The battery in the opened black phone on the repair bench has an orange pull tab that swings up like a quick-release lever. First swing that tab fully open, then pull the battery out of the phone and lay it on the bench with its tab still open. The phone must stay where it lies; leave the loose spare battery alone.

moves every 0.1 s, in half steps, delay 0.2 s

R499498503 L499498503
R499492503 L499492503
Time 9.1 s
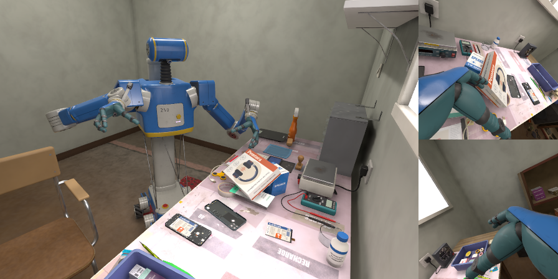C522 R427563429571533438438489422096t515488623i521606624m504606625e333582491 L542602503429544445430462560096t515512623i521394624m504394625e545629605

R499480503e502484499 L499480503e500482500
R498462501e500466500 L501462502e500464500
R499448503e502452499 L501450502e501452497
R499440503e503450496 L499440503e506450495
R499446503e503454496 L499446503e505452496
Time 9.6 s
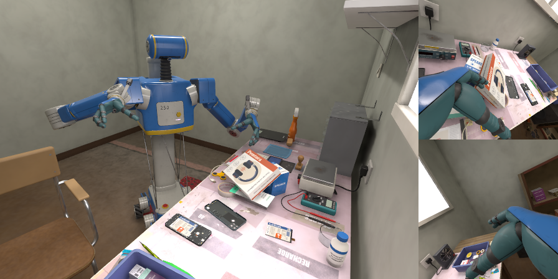C522 R427558429571533438438489422096t515488623i521606624m504606625e333579491 L542597503429544445430462560096t515512623i521394624m504394625e546626605

R498452501e502456499 L500452500e501456497
R499454503e500456500 L500454500e499456498
R499452503e502456499 L498452501e500454500
R499456503e500456500 L499456503e497456504
R499468503e497464504 L499468503e492464506
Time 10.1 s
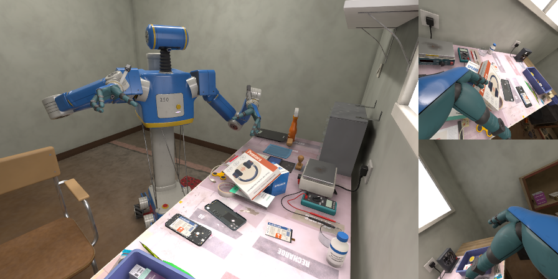C522 R427545429571533438438489422096t515488623i521606624m504606625e333567491 L542584503429544445430462560096t515512623i521394624m504394625e546614604

R499484503
hold
hold
hold
hold
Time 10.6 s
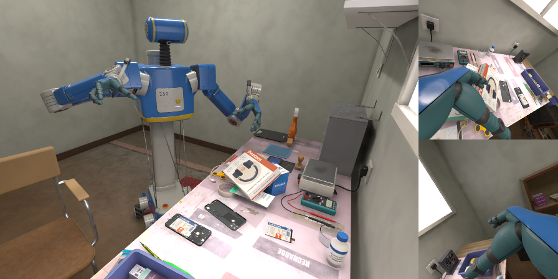C522 R427540430571533438438489422096t515488623i521606624m504606625e333560491 L542579503429544445430462560096t515512623i521394624m504394625e545607605

hold
B503498501
B511493505
R499498498 B522486509
B533480513
B542475517
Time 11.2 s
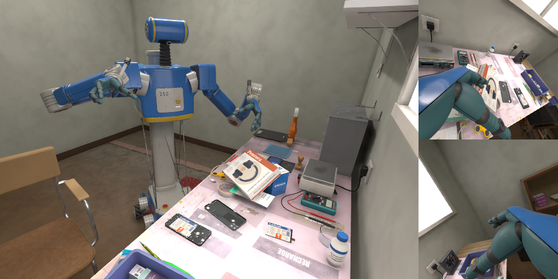C522 R428539429572533439438489422096t515488623i521606624m504606625e334560488 L542579503429543444430462560096t515512623i521394624m504394625e545607603

B549471520
B552468521
B554467522
B552469522
B549472520
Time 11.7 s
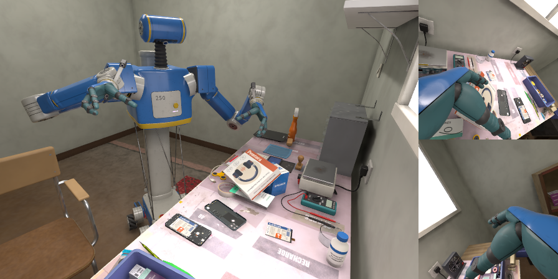C522 R436540400575533444443489418096t515488623i521606624m504606625e338560455 L546579482433544440426462555096t515512623i521394624m504394625e542607583

B541476517
B534480514
B524485510
B513492505
hold
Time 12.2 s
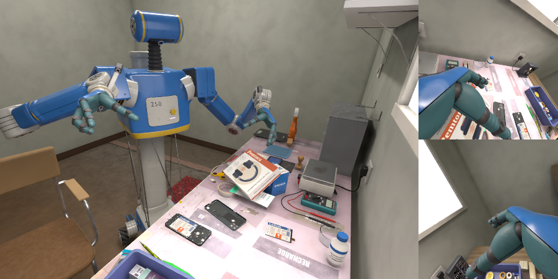C522 R448541371579534449450490414096t515488623i521606624m504606625e346560420 L551579461437544436422461549096t515512623i521394624m504394625e540607563

hold
hold
hold
hold
hold
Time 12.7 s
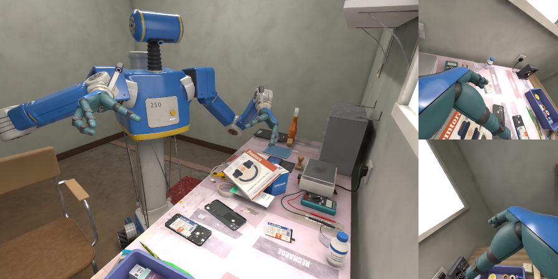C522 R450540370580533450450489414096t515488623i521606624m504606625e348560416 L552579460438543435422462549096t515512623i521394624m504394625e540607560

hold
hold
hold
hold
hold
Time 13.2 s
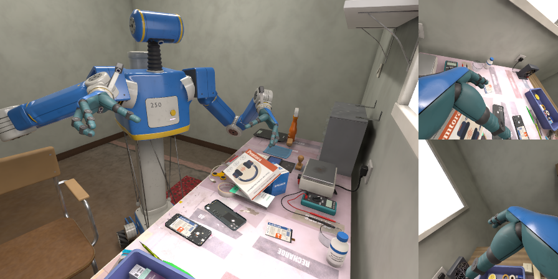C522 R449540369580533450450489414096t515488623i521606624m504606625e348560416 L552579459438544435422462549096t515512623i521394624m504394625e540607560

Lm500501500
Li498500500m500515500
Li496500500m500547485
Li495500500m501555465
Lm502541453
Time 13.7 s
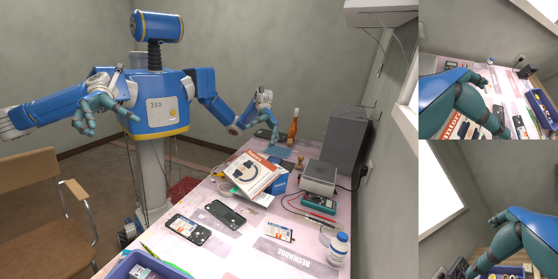C522 R449540369580533450450489414096t515488623i521606624m504606625e348560416 L552579459438544435422462549096t515512623i521394624m504398625e540607560

Li498500500m502517465
hold
Lm500501494
hold
Rm500499500 Lm500500499
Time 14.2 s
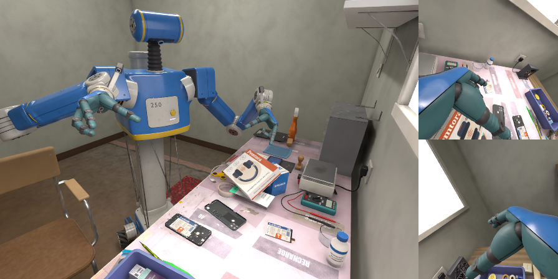C522 R449540369580533450450489414096t515488623i521606624m504606625e348560416 L552579459438544435422462549071t515512623i516395624m506456576e540607560

Ri498500500m500485500
Ri496500500m500453485
Ri495500500m501445465
Rm502459453
Ri498500500m502483465
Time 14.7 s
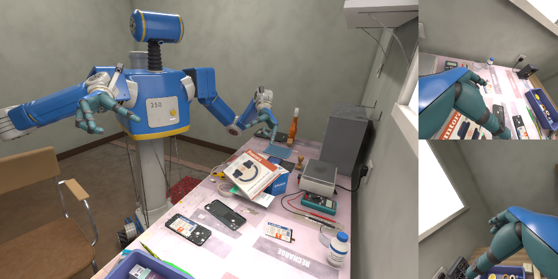C522 R450540369580533450450489414086t515488623i518605624m504572618e348560416 L552579459438544435422462549072t515512623i516395624m506456574e540607560

hold
Rm501499494
hold
R499502503503500501500t500511501i500489501m500500499 L494498496499504498500t500489501i500511501
R499510503507498501500 L483496488499510494500t500488501
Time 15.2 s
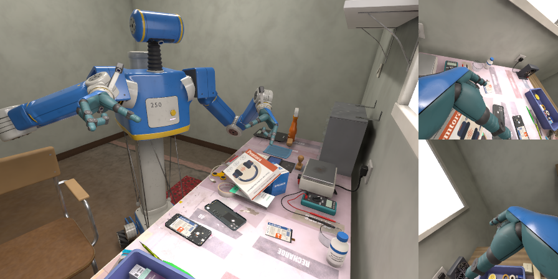C522 R450540369580533450450489414072t515488623i516605624m506544575e348560416 L552579459438544435422462549072t515512623i516395624m506456574e540607560

R500522504512496503500t500514501i500487501 L467496474500516487500t500487501i500513500
R500534504519494502500t500512500i500487500 L455498462499524480500t500490496i499513489
R500540504521494503500t500513500i500487500 L447500455498530477500t500489490i500514484
R499544503524494504500t500512500i500488500 L443500452498532477500t501488483i501511485
R500544504524494504500t500512500i500488500e495502504 L442502450499532476500t500490486i501508492
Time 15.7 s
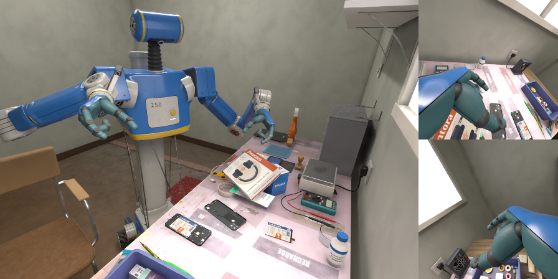C522 R450545370580539455452496412048t515503625i516589626m506544574e347561416 L546579454435549442425468557047t515497624i515413623m506456574e543605556

R501544506524494504500t500510500i500488500 L443504452499532476500t500492491i500503497
R501544506524494504500t500509500i500488500 L444506454498532477500t500497497i500503499
R500544504524494504500t500509500i500489500 L444508454498530477500t500497499i500501500
R500542504524494504500t500510500i499495500 L442510455498530477500t500497499i500503499m500500499
R500542504522494505500t500503499i500495499 L442510455498530477500t500498500i500501500m500500501
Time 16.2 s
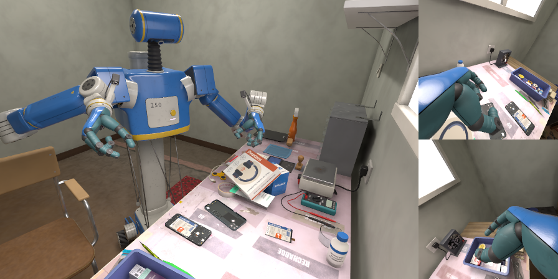C522 R450557371581550468457513411021t515520625i516569626m506544574e346563418 L532581442433562460439483577026t516482607i516425607m506456574e547602544

R501544506522492505500t502517495i503481494m500500498 L444514454498532477500t500498499i500503499m500500499
R501546506524492504500t500504499i500496499m500499500 L444516454499532476500t501500500i500499500m500500501
R500544504524494504500t501515496i502488496m500500498e504504500 L445518455499532476500
R502544504525494506500t499496502i498510503m500500501 L445520455498530477500
R502542504522494505500t500502500i500499500m500500499 L446524457498530477500i500499501
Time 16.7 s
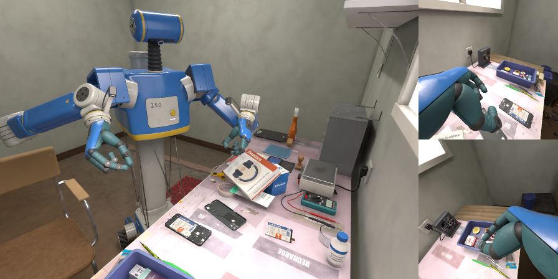C522 R451571372580558486462531413000t516535622i517554623m506543573e346566418 L517587429440577480462495592022t516479606i517428607m506456574e549598530

R503544505524494504500t499493503i498510503m500500502 L447526459498530477500
R501544506524494504500m500500501 L448528461498532479500
R501544506522494505500 L450530460498532477500
R502544504522494505500t500498500i500502500 L450534460499530476500
R503544505524494504500 L451538464499530476500
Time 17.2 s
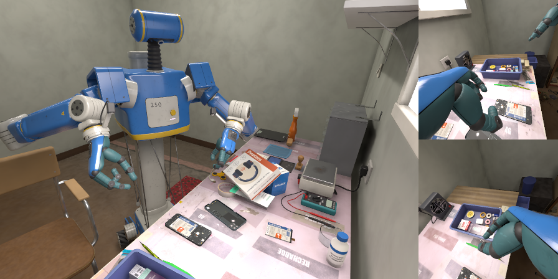C522 R451583373578563503464547419005t515532625i515561625m506544574e347568418 L504594418453588494489501599023t517479606i517426608m506456575e547594516

R503544505524494504500 L452542465498532477500
R503546505522494505500 L455544466498532477500
R503546505522494505500 L458546469498530477500
R503546505524494504500 L459550471498530477500
R503544505524492504500 L463554474498530477500
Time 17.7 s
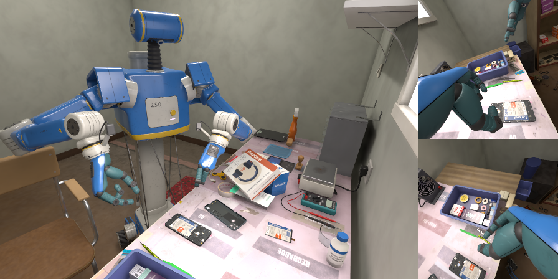C522 R451595375575564520466562429007t515531624i516562625m506544574e350572417 L493606408472596504517501599023t517479606i517426608m506456575e542591503

R503544505522492505500 L465556477498532477500
R503544505522494505500 L470558479498532477500
R503546505522494505500 L472560484498530477500
R503542505520496504500 L476560487499526480500
R503538505515496504500 L481556489499520485500
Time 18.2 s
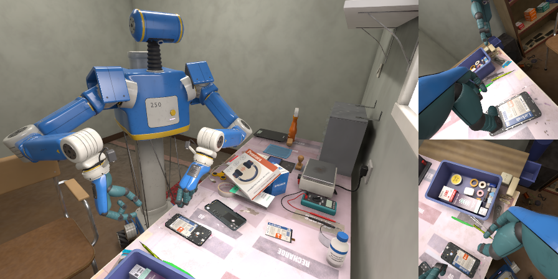C522 R452607376570560537468574441007t515531624i516562625m506544574e355577416 L485621402495600508543495590023t517479606i517426608m506456575e535589493

R503532505510498502500 L488546493498512492500
R503524505 L492534497
R501514506 L496522500
hold
hold
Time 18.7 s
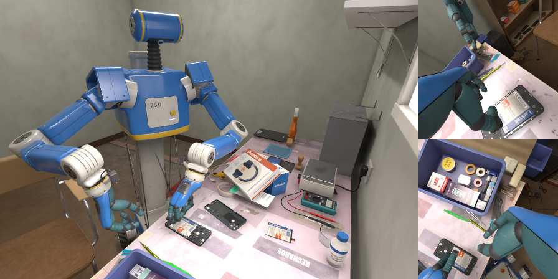C522 R452616377568558545467579448007t515531624i516562625m506544574e359581416 L482633399505600508553491584023t517479606i517426608m506456575e530590489

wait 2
L502496504
R501492502 L502494504
R500492504
L500494504
hold
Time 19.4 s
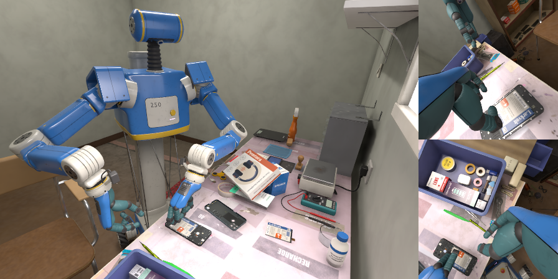C522 R452616377568558545467579448007t515531624i516562625m506544574e359581416 L482634399504600507553491585023t517479606i517426608m506456575e529591489

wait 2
L501500502
L501504502
L499508503
L497508504
L496508502
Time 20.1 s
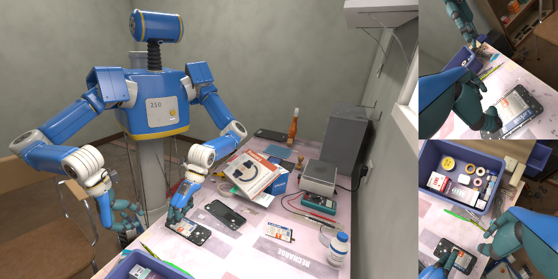C522 R452616377568558545467579448007t515531624i516562625m506544574e358581416 L482634399505600507553491585023t517479606i517426608m506456575e529591489

L498510501
L499510503500502500500
L499510503
L499508503
L499508503
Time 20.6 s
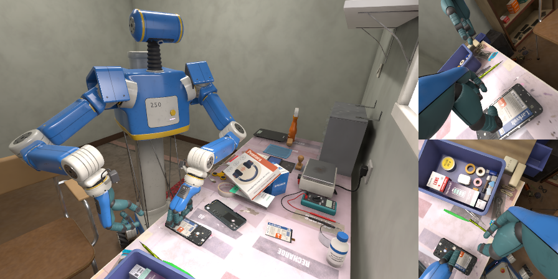C522 R452616377568558545467579448007t515531624i516562625m506544574e358581416 L481637399504600507553491584023t517479606i517426608m506456575e528592489

L499508503
L497510504
L499510503
L499510503
L499510503
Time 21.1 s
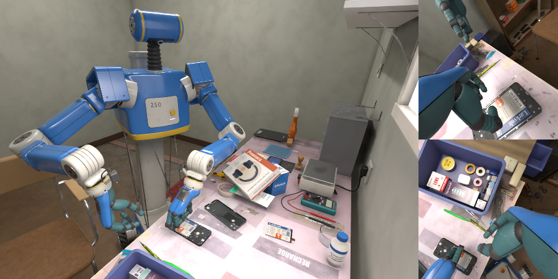C522 R452616377568558545467579448007t515531624i516562625m506544574e358581416 L480640399504600507554491584023t517479606i517426608m506456575e527593490

L499508503
L499508503
L498508501
L498510501
L499508503500502500500
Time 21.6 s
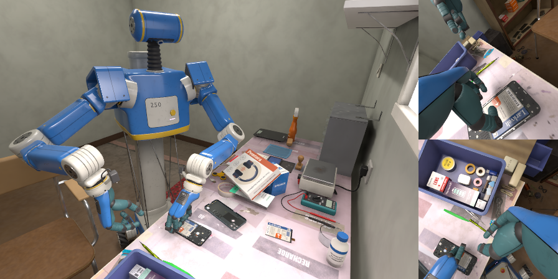C522 R452616377568558545467579448007t515531624i516562625m506544574e358581416 L480643399505600508553491584023t517479606i517426608m506456575e527594490

L499508503
L499508503
L499508503
L502506504
L502506504
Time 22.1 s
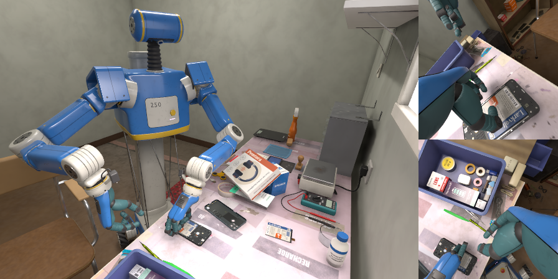C522 R452616377568558545467579448007t515531624i516562625m506544574e358581416 L480646399505600508554491584023t517479606i517426608m506456575e525595490

L501508502
L501508502
L501506502
L500506504
L499506503
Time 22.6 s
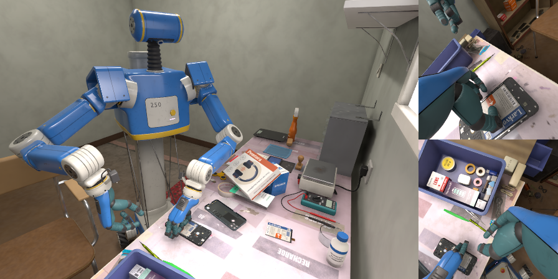C522 R452616377568558545467579448007t515531624i516562625m506544574e358581416 L480649399505600508554491584023t517479606i517426608m506456575e525596490

L501496502t500500501
L501496502
Lt500501501
hold
hold
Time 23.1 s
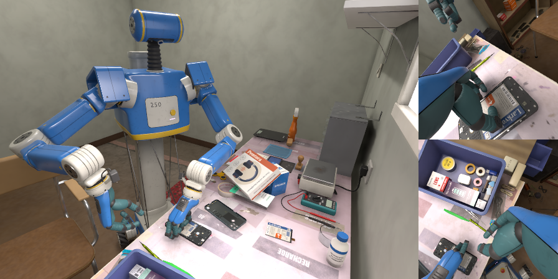C522 R452616378568558545467579448007t515531624i516562625m506544574e358581416 L480649399505600508554491584023t517479606i517426608m506456575e525596490

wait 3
L499500503
L499502503
L499504503498498501500t501493501i501507500
L501502502t501493501i500503500m500500499
L501502502t500497500i500502499m500500497
L500502500500500500500t500497500i500501499
Lm500500497
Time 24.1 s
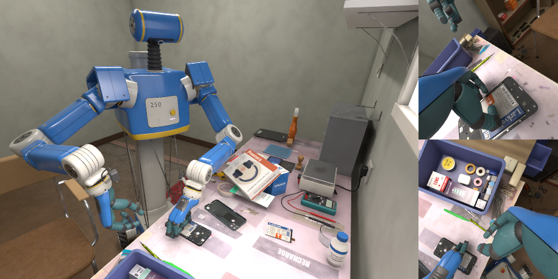C522 R452616378568558545467579448007t515531624i516562625m506544574e358581416 L480649399505600507553492584018t517476606i517430608m506456574e525596490

Lm500500497
Li500502500m500500497
Lt501498500m500500497
Lt501498500i500502500m500500497
Lt501497500
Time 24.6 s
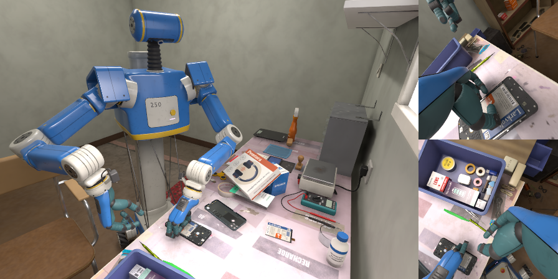C522 R452616378568558545467579448007t515531624i516562625m506544574e358581416 L480649399505600507554491584016t516475606i517432607m506456570e525596490

L499500503
Li500501500
Lt500498501i500502500
hold
Lt500497500
Lt501497500i500502500
hold
Li500502499
Lt501497500
hold
Li501503499
hold
hold
Li500503499
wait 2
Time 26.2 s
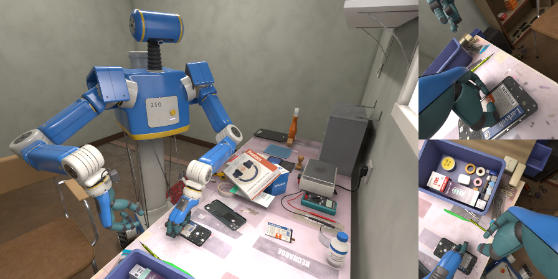C522 R452616378568558545467579448007t515531624i516562625m506544574e358581416 L480649399505600507554491584011t517472606i517434607m506456567e525596490

hold
hold
hold
hold
hold
hold
hold
hold
hold
hold
hold
hold
hold
L499500503t500498500
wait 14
L501498502
hold
L500496500
L501494502
L499492503t500497499
L499490503
L500490500
L500488500
L498488501
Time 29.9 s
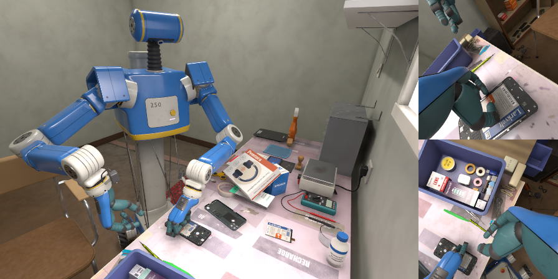C522 R452616377568558545467579448007t515531624i516562625m506544574e358581416 L480649399505600507554491584011t517472606i517434608m506456567e525596490

L497488499
L499490498
L497490499t500498499
L499490503t500501501i500499501m500500502
L503490505t500507501i499493501m500500505
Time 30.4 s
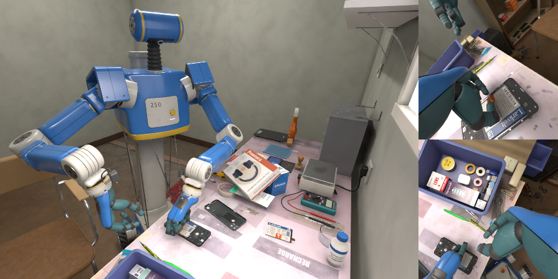C522 R452616377568558545467579448007t515531624i516562625m506544574e358581416 L479647398505600507554491584008t517470606i518436607m506456567e525595490

L506494508t500507501i499493501m500500506
L504496509
Lm500500503
hold
hold
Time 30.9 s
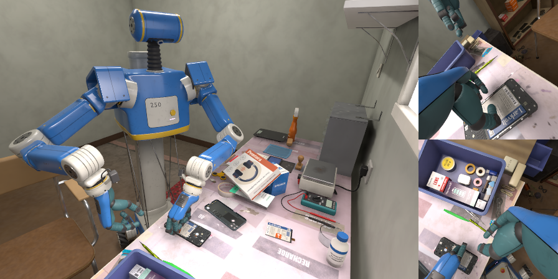C522 R452616377568558545467579448007t515531624i516562625m506544574e358581416 L480646399505600507554492584017t517476607i517430608m506456572e526595490

hold
L499506498
L495512494
L490510489
L489502486
L488496484
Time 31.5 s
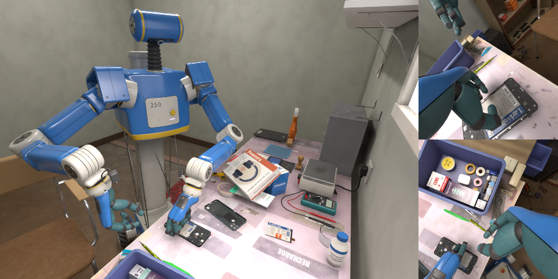C522 R452616377568558545467579448007t515531624i516562625m506544574e358581416 L479647398505600507554491584018t517476607i517430608m506456574e525595490

L488494484
L490494485
L489494487
L492496488
L490498489
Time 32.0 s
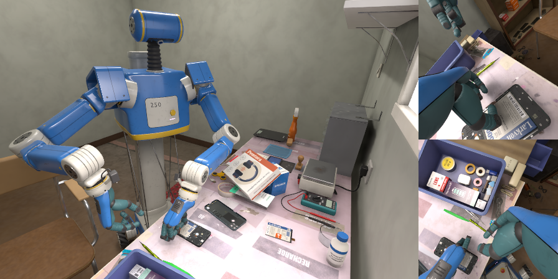C522 R452616377568558545467579448007t515531624i516562625m506544574e358581416 L476647394505600507554491584018t517477607i517430608m506456574e521594486

L493500490
L495500494
L496498497
hold
hold
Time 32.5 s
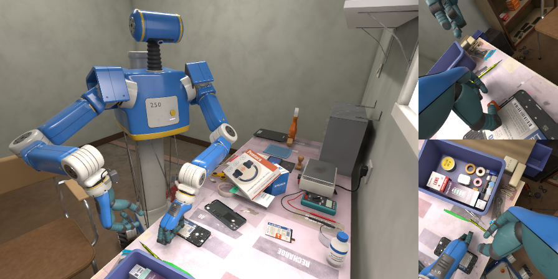C522 R452616377568558545467579448007t515531624i516562625m506544574e358581416 L475648391505600507554491584018t517477607i517430608m506456574e517592483

hold
L506488504502496504500i501505500
L513476505504492509500
L529470508507488514500i500505500
L543470510509484518500i500505500
L555478513510482520500t500499500i500501500
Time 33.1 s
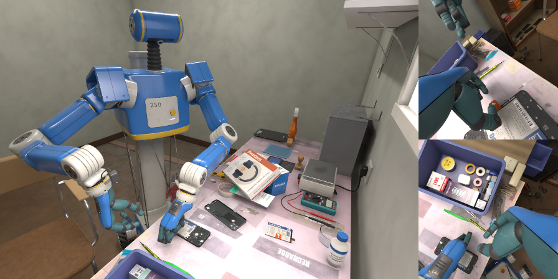C522 R452616377568558545467579448007t515531624i516562625m506544574e358581416 L475646391502600509551492585017t517477607i518433608m506456574e518592483

R503496505 L558488514510482520500t500496499i500502499m500500498
R508496512 L559498516510482520500t501495500i501503500m500500501
R517498521 L558506514510482520500t501495500m500500501
R529500533 L549516514510484520500t501495500i500502500
R541504543 L541522511508486516500t500496500
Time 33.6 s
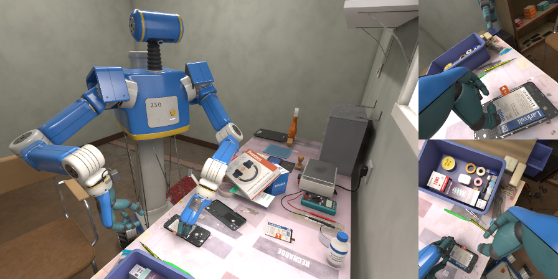C522 R453616378568558545467579448007t515531624i516562625m506544574e358581416 L487642394483597515540492592011t517473606i518437608m506456573e525593488

R542508546 L524522508504492509500t500497500
R542514546500502500500 L512520506t500501500i500501500
R539520543 L502516504t500499499i500503499m500500497
R535530541 L499514503t500500499i500501500m500500499
R530538534 L499516503t500497499i500502499m500500499
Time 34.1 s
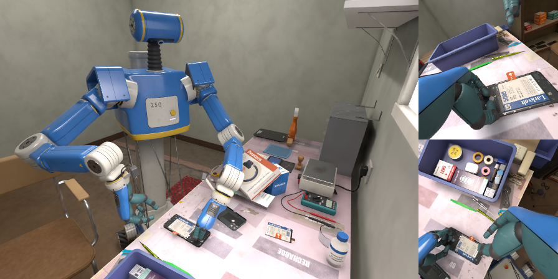C522 R461618388568558545467579448007t515531624i516562625m506544574e362585416 L496647396471594518532491594005t518468607i518439608m506457574e527596491

R525546528 L502520504t500499501i500498501m500500502
R517548521 L503526505t500499501
R510546511 L503532505t500499500i499496503
R506538504 L503540505t500500501i499495503
R504528498 L503544505t499501502i498494505
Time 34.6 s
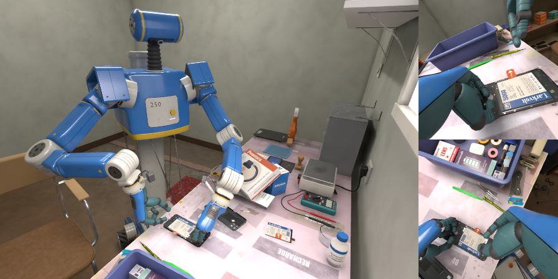C522 R468629396569558544467579448007t515531624i516562625m506544574e366591418 L495649395471594517532493595002t518467605i519442605m506457574e525596491

R503518496
R502510495500502500500 Lt499501502i499495504
Lt499499501i499498503m500500497
hold
Lm500500497
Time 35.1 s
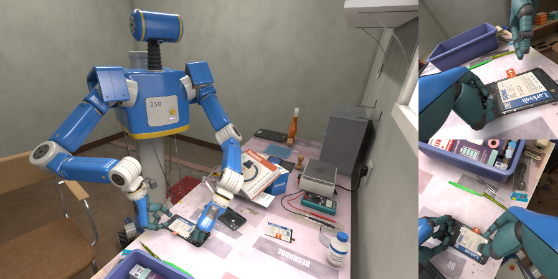C522 R469635397569558544467579448007t515531624i516562625m506544574e367594420 L495650395471594516532494595001t519466604i519443604m506457574e525596490

Lm500500497
hold
R503504492 Lm500500497
R504506489
R504506489
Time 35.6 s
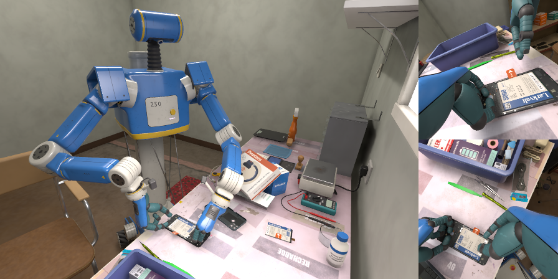C522 R469635397569558543467579448007t515531624i516562625m506544574e367594420 L495650395471594515532495595000t519464603i519443603m506456570e525596490

Lt499500502m500499498
hold
hold
hold
hold
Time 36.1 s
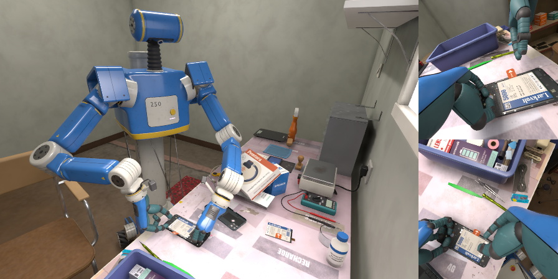C522 R469635396569558543467579448007t515531624i516562625m506544574e367594420 L495650395471594515532495595000t519464603i519443603m506456567e525596490

hold
hold
R504502494
R512508488
R520514481500498500500
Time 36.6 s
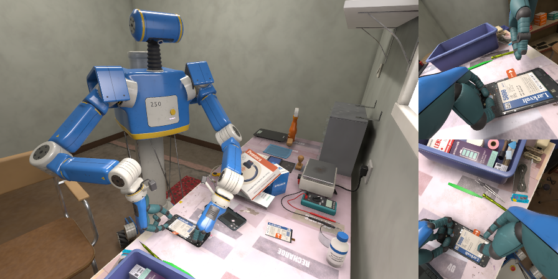C522 R469635396569558543467579448007t515531624i516562625m506544574e367594420 L495650395471594515532495595000t519464603i519443603m506455566e525596490

R524524477
R526530476
R520532481
R513528489
R507522497
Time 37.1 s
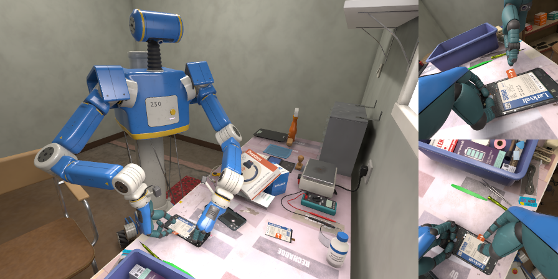C522 R473639393569558544467579448007t515531624i516562625m506544574e372596419 L495650395471594515532495595000t519464603i519443603m506455566e525596490

R505518502
R507512505
R511508508t500501500i500499500
R509506505t501508498i501493498m500500499
R504506498t500505500i500496500m499500500
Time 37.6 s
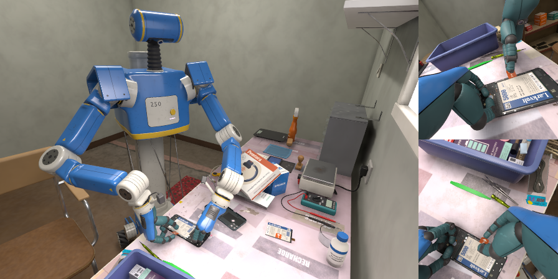C522 R475644393569558544467579447007t515531624i516562625m506544574e374598420 L495650395471594515532495595000t519464603i519443603m506455566e525596490

R500508496i500501501
R499508494t499501501i499504501m500500501
R500510491t500499500i500499500
R500510491t501510497i502489497m500500499
R498510492t503522491i504477491m500500497
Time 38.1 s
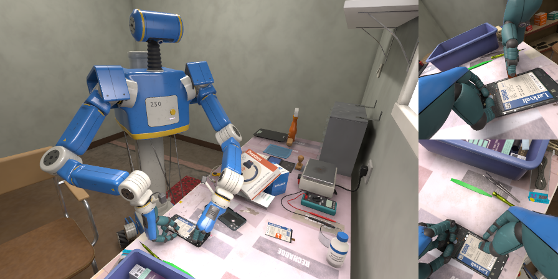C522 R476644394569558544467578447000t515536624i516559625m506543574e375598420 L495650395471594515532495595000t519464603i519443603m506455566e525596490

R499508494503498501500t504532483i506469482m500500497
Rt504530483i506472482m500500497
Ri505472482m500500497
Ri506472483m500500497
Rm500500497
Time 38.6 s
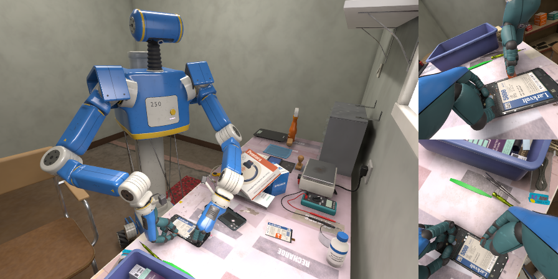C522 R475645394568558544467578447000t516543622i517551623m506542570e375598420 L495650395471594515532495595000t519464603i519443603m506455566e525596490

Rm500500497
hold
Rm500501498
R500504496505500497500
R499502494512500492500
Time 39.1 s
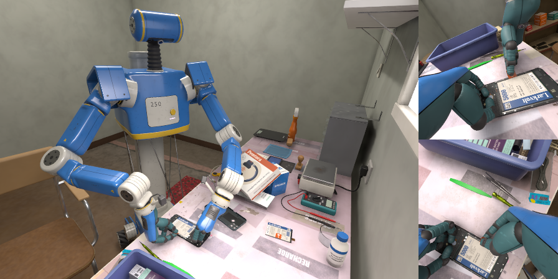C522 R475645394568558545467579448000t516543622i517551623m506543565e375598420 L495650395471594515532495595000t519464603i519443603m506455566e525596490

R501502493519500489500m500501498
R500498491521500488500
R500496491518500487500
R501492493514500489500
R501490493510500493500 Lt498500502m500501501
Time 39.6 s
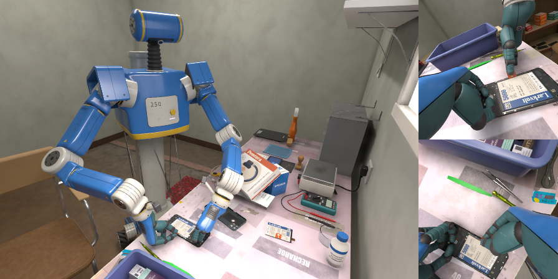C522 R475645393572547551473587458000t515543622i517552624m506544563e375599421 L495650395471594515532495595000t520464603i519443603m506455566e525596490

hold
R499494494t504528484i507470481m500501500
hold
hold
hold
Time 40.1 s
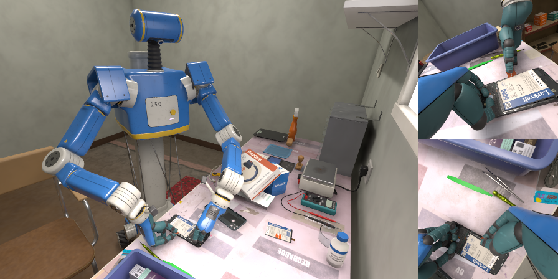C522 R476644393574542553476590463000t516543622i517552624m506545562e375600421 L495650395470594515532495595000t520464603i519443603m506456567e525596490

R499496494 L503548510
R500498496 L503552510
R500496496
R499494494
Li499498504
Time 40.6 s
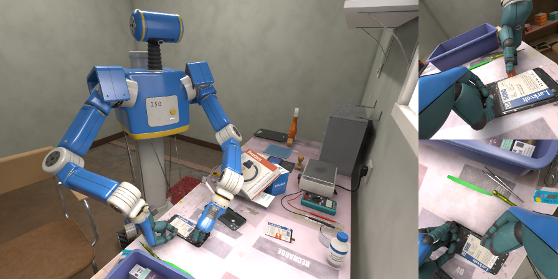C522 R476644393574542553476590462000t516543622i517552624m506545562e375600421 L495650395470594515532495595000t520464603i519443603m506456567e524596490

R500492491
Lm500499499
hold
L503552510
hold
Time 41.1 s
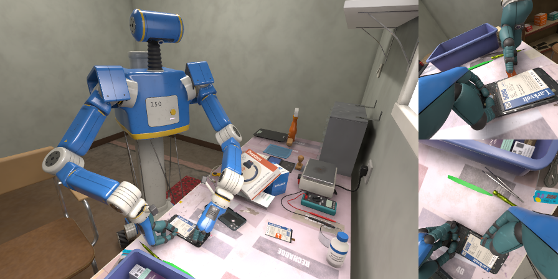C522 R476643393573542553476590463000t516543622i517552624m506545562e375600421 L495650395470594515532495595000t520464603i519444603m506456567e524596490

hold
Li499497504m500500501
Rt503527485i506471481
R497494495499500498500t503524488i506473484
R496496497498500501500t502522489i505475486
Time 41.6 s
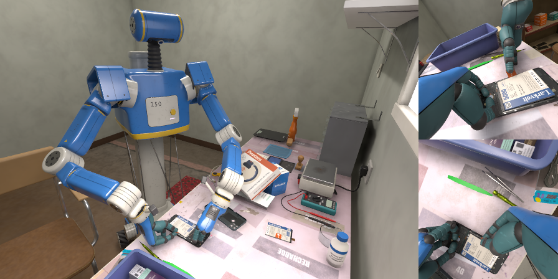C522 R476643393573542553476590463000t516543622i517552624m506545562e375600421 L495650395470594515532495595000t520464603i519444603m506456567e524596490

R495500498498500501500t502520490i504477487
R492502497t502520491i504478488
R490504498t502519491
R490504498t501519491
R491504500500500500500i503479489
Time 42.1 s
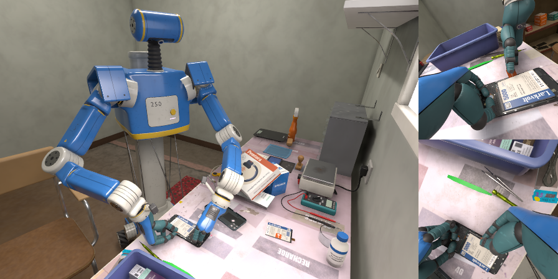C522 R475644394574543552476589461000t517542623i518552624m506545562e374600421 L495650395470594515532495595000t520464603i520444603m506455567e524596490

R489506501499500503500t500518491
R491504500497500504500i503480489 L503552510m500501501
R493504499497500504500 Lt498501503
R493504499495500504500i503481490
R495502498494500505500
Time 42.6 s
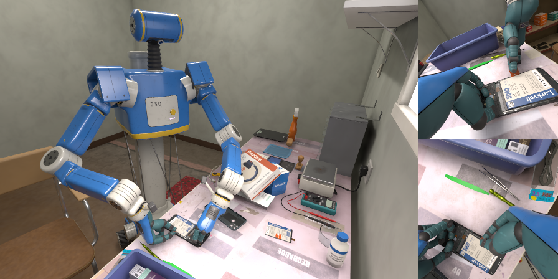C522 R474644394573545552475588460000t516542623i518551623m506545562e373600422 L495650395470594515532495595000t520464603i520444603m506456568e524596490

R497502499492500506500 Lm500500501
R497502499492500506500
R499502498
hold
R500504496
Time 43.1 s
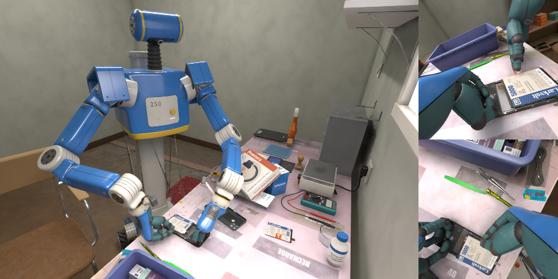C522 R472643395571551548471584454000t515542622i517551623m506545562e371599422 L495650395470594515532495595000t520464603i520444603m507457569e524596490

hold
hold
hold
hold
R501500497498500501500t502517493i503484492 L503540510t498502503i499496504m500500501
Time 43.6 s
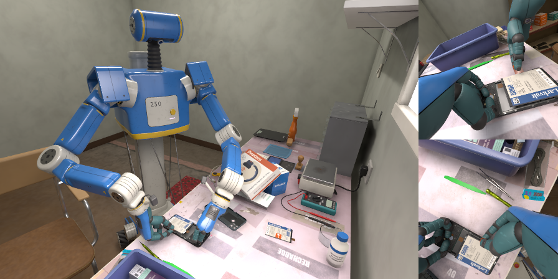C522 R472643395571551548471584454000t515542622i517551623m506545562e371598422 L495650395470594515532495595000t520464603i520444603m507456569e524596490

R499496498497500504500t501513495i502487494 L503526510t497504503i498494504m500500502
R497490499t501511496i502489495e494488492 L503516510t497507504i498492505m500500502
R497486499t501510496i502490496 L503504510t498509505i498491505m500500502
R498482501t501509497i501492497 L502494508t498509504i498490505m500500502
R501482502t501508497 L501482506t498510502i498487504m500500502
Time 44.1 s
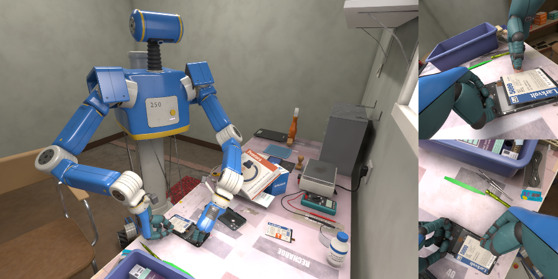C522 R471642395570553547470583453000t515541623i517551623m506545562e370598421 L495649395471594517532493595001t519465604i519443604m507457571e525596491

R501482502 L503466505501502497500t498510502i498487503m500500502
R499484503t501508498 L504448509498504496500t499504500i499494501m500500502e524482504
R497484504i501492497 L507422514495506494500t500500499i500500499
R498486505 L510402522494508492500i500503499
R500488504498498501500 L515392526492510493500
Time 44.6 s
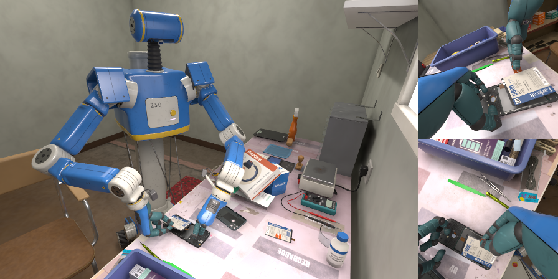C522 R471639395570553547470583453000t515541623i517552624m506545562e369596420 L496643396473595518533492594020t516478608i517427609m507457573e528595492

R504490503496498502500 L517394530493512495500
R516490497 L520396532495512494500
R531490491 L524398535494510492500
R549490483 L526402541494510492500
R565490478 L530404543492510493500
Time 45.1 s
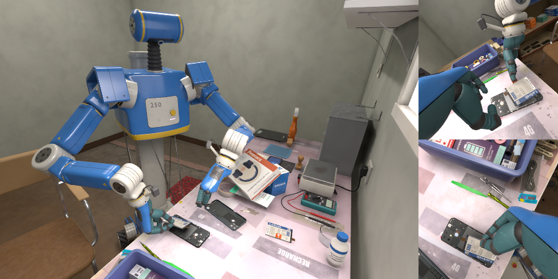C522 R473636395570554547469582451000t515541624i517552624m506545562e370595419 L500616403481597514541495591017t517476606i517430608m507457574e539588495

R572490474 L534404548492512493500
R572492474 L536408551494512492500
R572494474 L538410555495510494500
R572496474 L539416557495510494500
R572498474 L538426555496508495500
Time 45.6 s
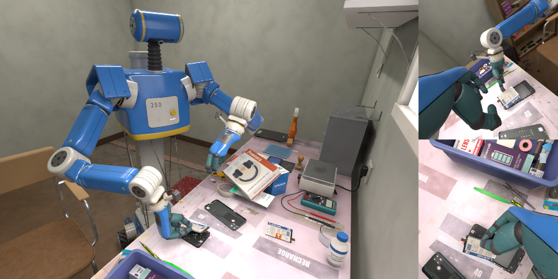C522 R490635388569554548470582451000t515541624i517552624m506545562e386595414 L509592414490599508549498587017t517476606i517430608m507457574e549579501

R570502475 L533436551498506496500
R570508475 L528450540499502498500
R567514474 L521462530
R560522478 L511480517
R547528482 L502492508
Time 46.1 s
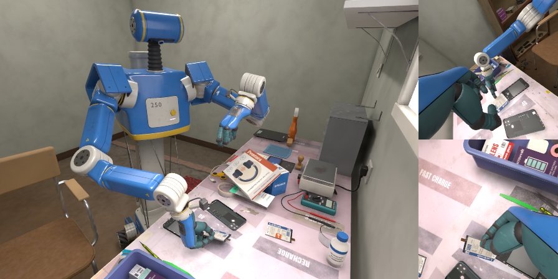C522 R508636382569554548470582452000t515541624i517552624m506545562e406592412 L517576426493600505553499585017t517476606i517430608m507457574e556572508

R528530489 L499498503
R512526497
R502522499
R499516503
R498512501
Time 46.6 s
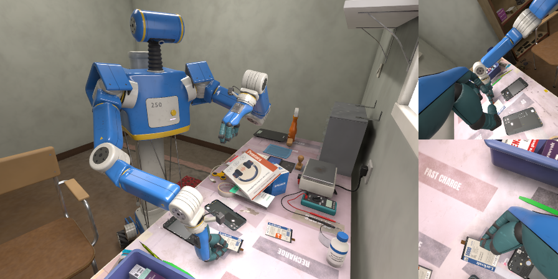C522 R517643378569554548469582451000t515541623i517552624m506545562e420589414 L518575427493600506553499585017t517476606i517430608m507457574e557571509

R498510501
hold
hold
hold
Rt502509497
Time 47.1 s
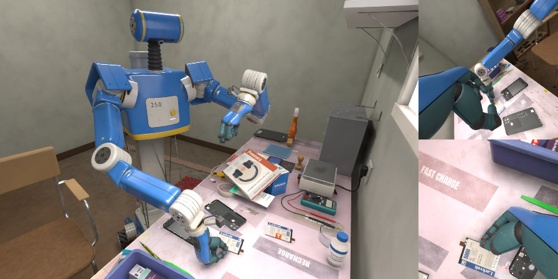C522 R517646378570554547470582451000t515541624i517552624m507545562e421590415 L518574428493600506553499585017t517476606i517430608m507457574e557571509

hold
L499498498
L499500498
hold
hold
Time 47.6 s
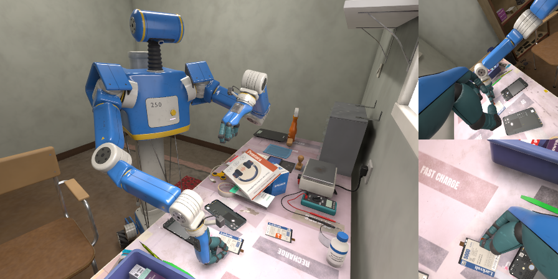C522 R517646378570554547469582451000t515541624i517552624m507545562e421590415 L518575427493600506553499585017t517476606i517430608m507457574e557571509

hold
R498498501500500500500
hold
hold
hold
R498496501
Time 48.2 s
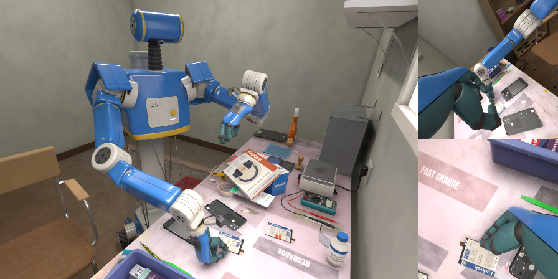C522 R517646378569555547469581451000t515541624i517552624m507545562e421590415 L518575427493600506553499585017t517476606i517430608m507457574e557571509

hold
hold
Rt502508497
Ri501494498
R498500501t501503498i501498499
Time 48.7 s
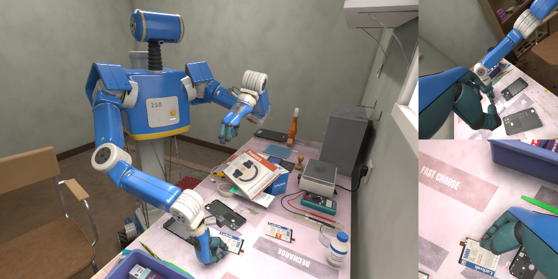C522 R517646378569555547469582451000t515541623i517552624m506545562e421590415 L518575427493600506553499585017t517476606i517430608m507457574e557571509

R498502501t500498500i500501500
R496504502t500496500i500504500
Rt500495500i499506500
Rt500496500
L497498499
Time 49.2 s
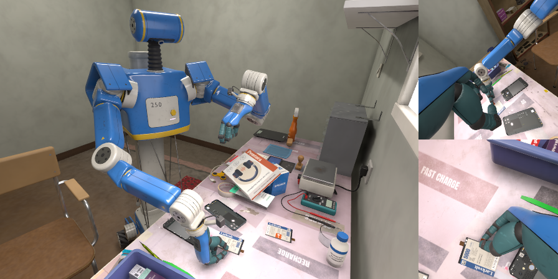C522 R517646378569555547469581451000t515539623i517552624m506545562e421590415 L518575427493600506553499585017t517476606i517430608m507457574e557571509

Rt500499500i498508502
R496502502i498509503
R496498500496502502500i498510503
R495492498492502506500t500501500i498511503
R494492496484500512500
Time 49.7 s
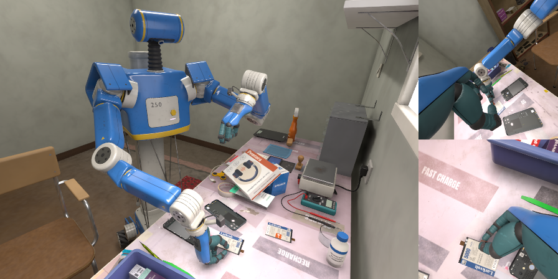C522 R517645378570555547470581451000t515535623i517552622m506545562e421590415 L518575427493600506553499585017t517476606i517430608m507457574e557571509

R494492496473500518500i498508502
R495494498468500520500
R496496497467500523500i499505501
R496498497468500522500i499504501
R497498499469500519500i499503501
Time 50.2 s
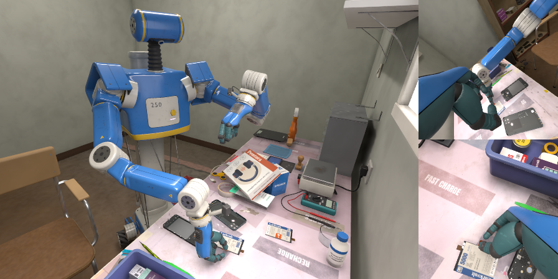C522 R516644377562571534460565436002t515536623i516560625m506545562e420589414 L518575427493600506553499585017t517476606i517430608m507457574e557571509

R497498499473500518500
R498498501477500516500i499503500
R497498499482500513500i499502500
R497498499488500508500
R496490497i499500500
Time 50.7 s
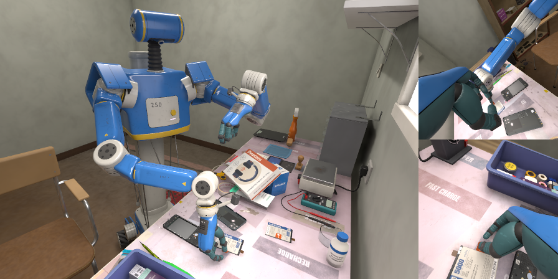C522 R515645375550585516452543424002t515535623i516560625m506545562e423587414 L518575427493600506553499585017t517476606i517430608m507457574e557571509

R495480498t500498500i500501500
R494466496503500496500t500492501i500506501m500501503
R492454497506500495500m500498507e488482484
R483438497514500491500i500505501m500498508
R471418496519500489500m500499504
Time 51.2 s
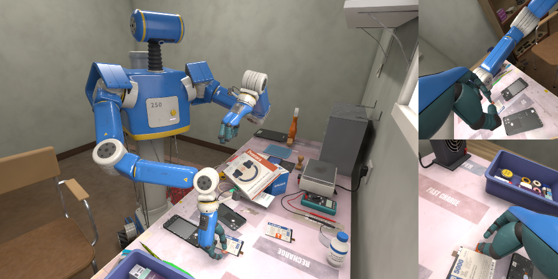C522 R514641374548587512451539422009t515531624i516564625m506546564e423585413 L518575427493600506553499585017t517476606i517430608m507457574e557571509

R456408501523500487500i500502500m500500502
R444408505523500484500t500499500m500500502
R441418511522500485500i499501500
R442430513520498486500m500500502e440490487
R451446513514498491500m500500502e449490491
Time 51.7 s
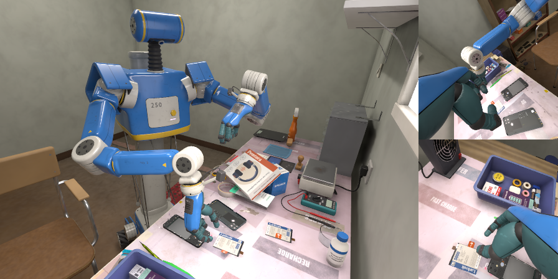C522 R507622375556579525455554429013t515528624i516568626m507544571e412581407 L518575427493600506553499585017t517476606i517430608m507457574e557571509

R459460511507500497500m500500502e463490493
R476476510
hold
hold
hold
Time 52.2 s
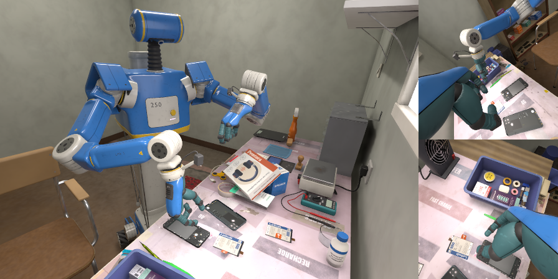C522 R496610377561572532459564435014t515527624i515569626m507543574e400579405 L518575427493600506553498585017t517476606i517430608m507457574e557571509

hold
R497496504
R496494506
R496494506
R498494505
hold
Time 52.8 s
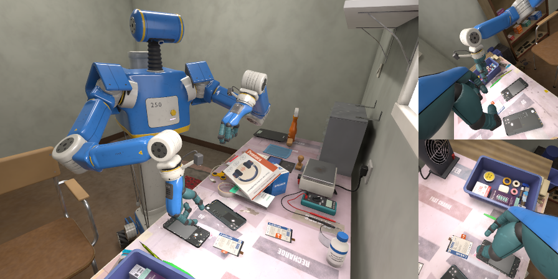C522 R495609378561572532459564435014t515527624i515569626m507543574e399579405 L518575427493600506553498585017t517476606i517430608m507457574e557571509

hold
hold
hold
hold
hold
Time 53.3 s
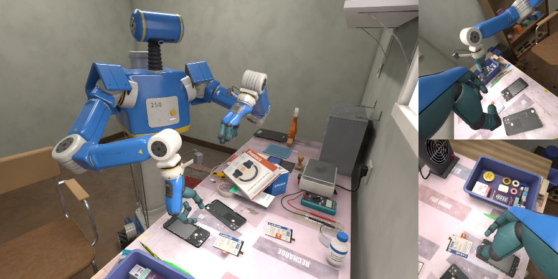C522 R495609378561572532459564435014t515527624i515569626m507543574e399579405 L518575427493600506553499585017t517476606i517430608m507457574e557571509

hold
hold
hold
hold
hold
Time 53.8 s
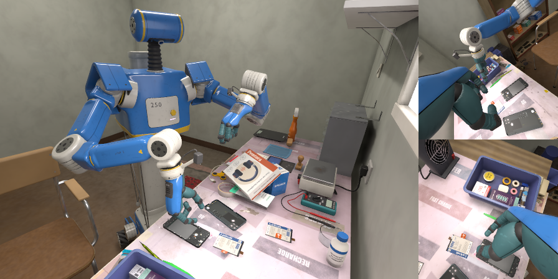C522 R495609378561572532459564435014t515527624i515569626m507543574e399579405 L518575427493600506553498585017t517476606i517430608m507457574e557571509

done
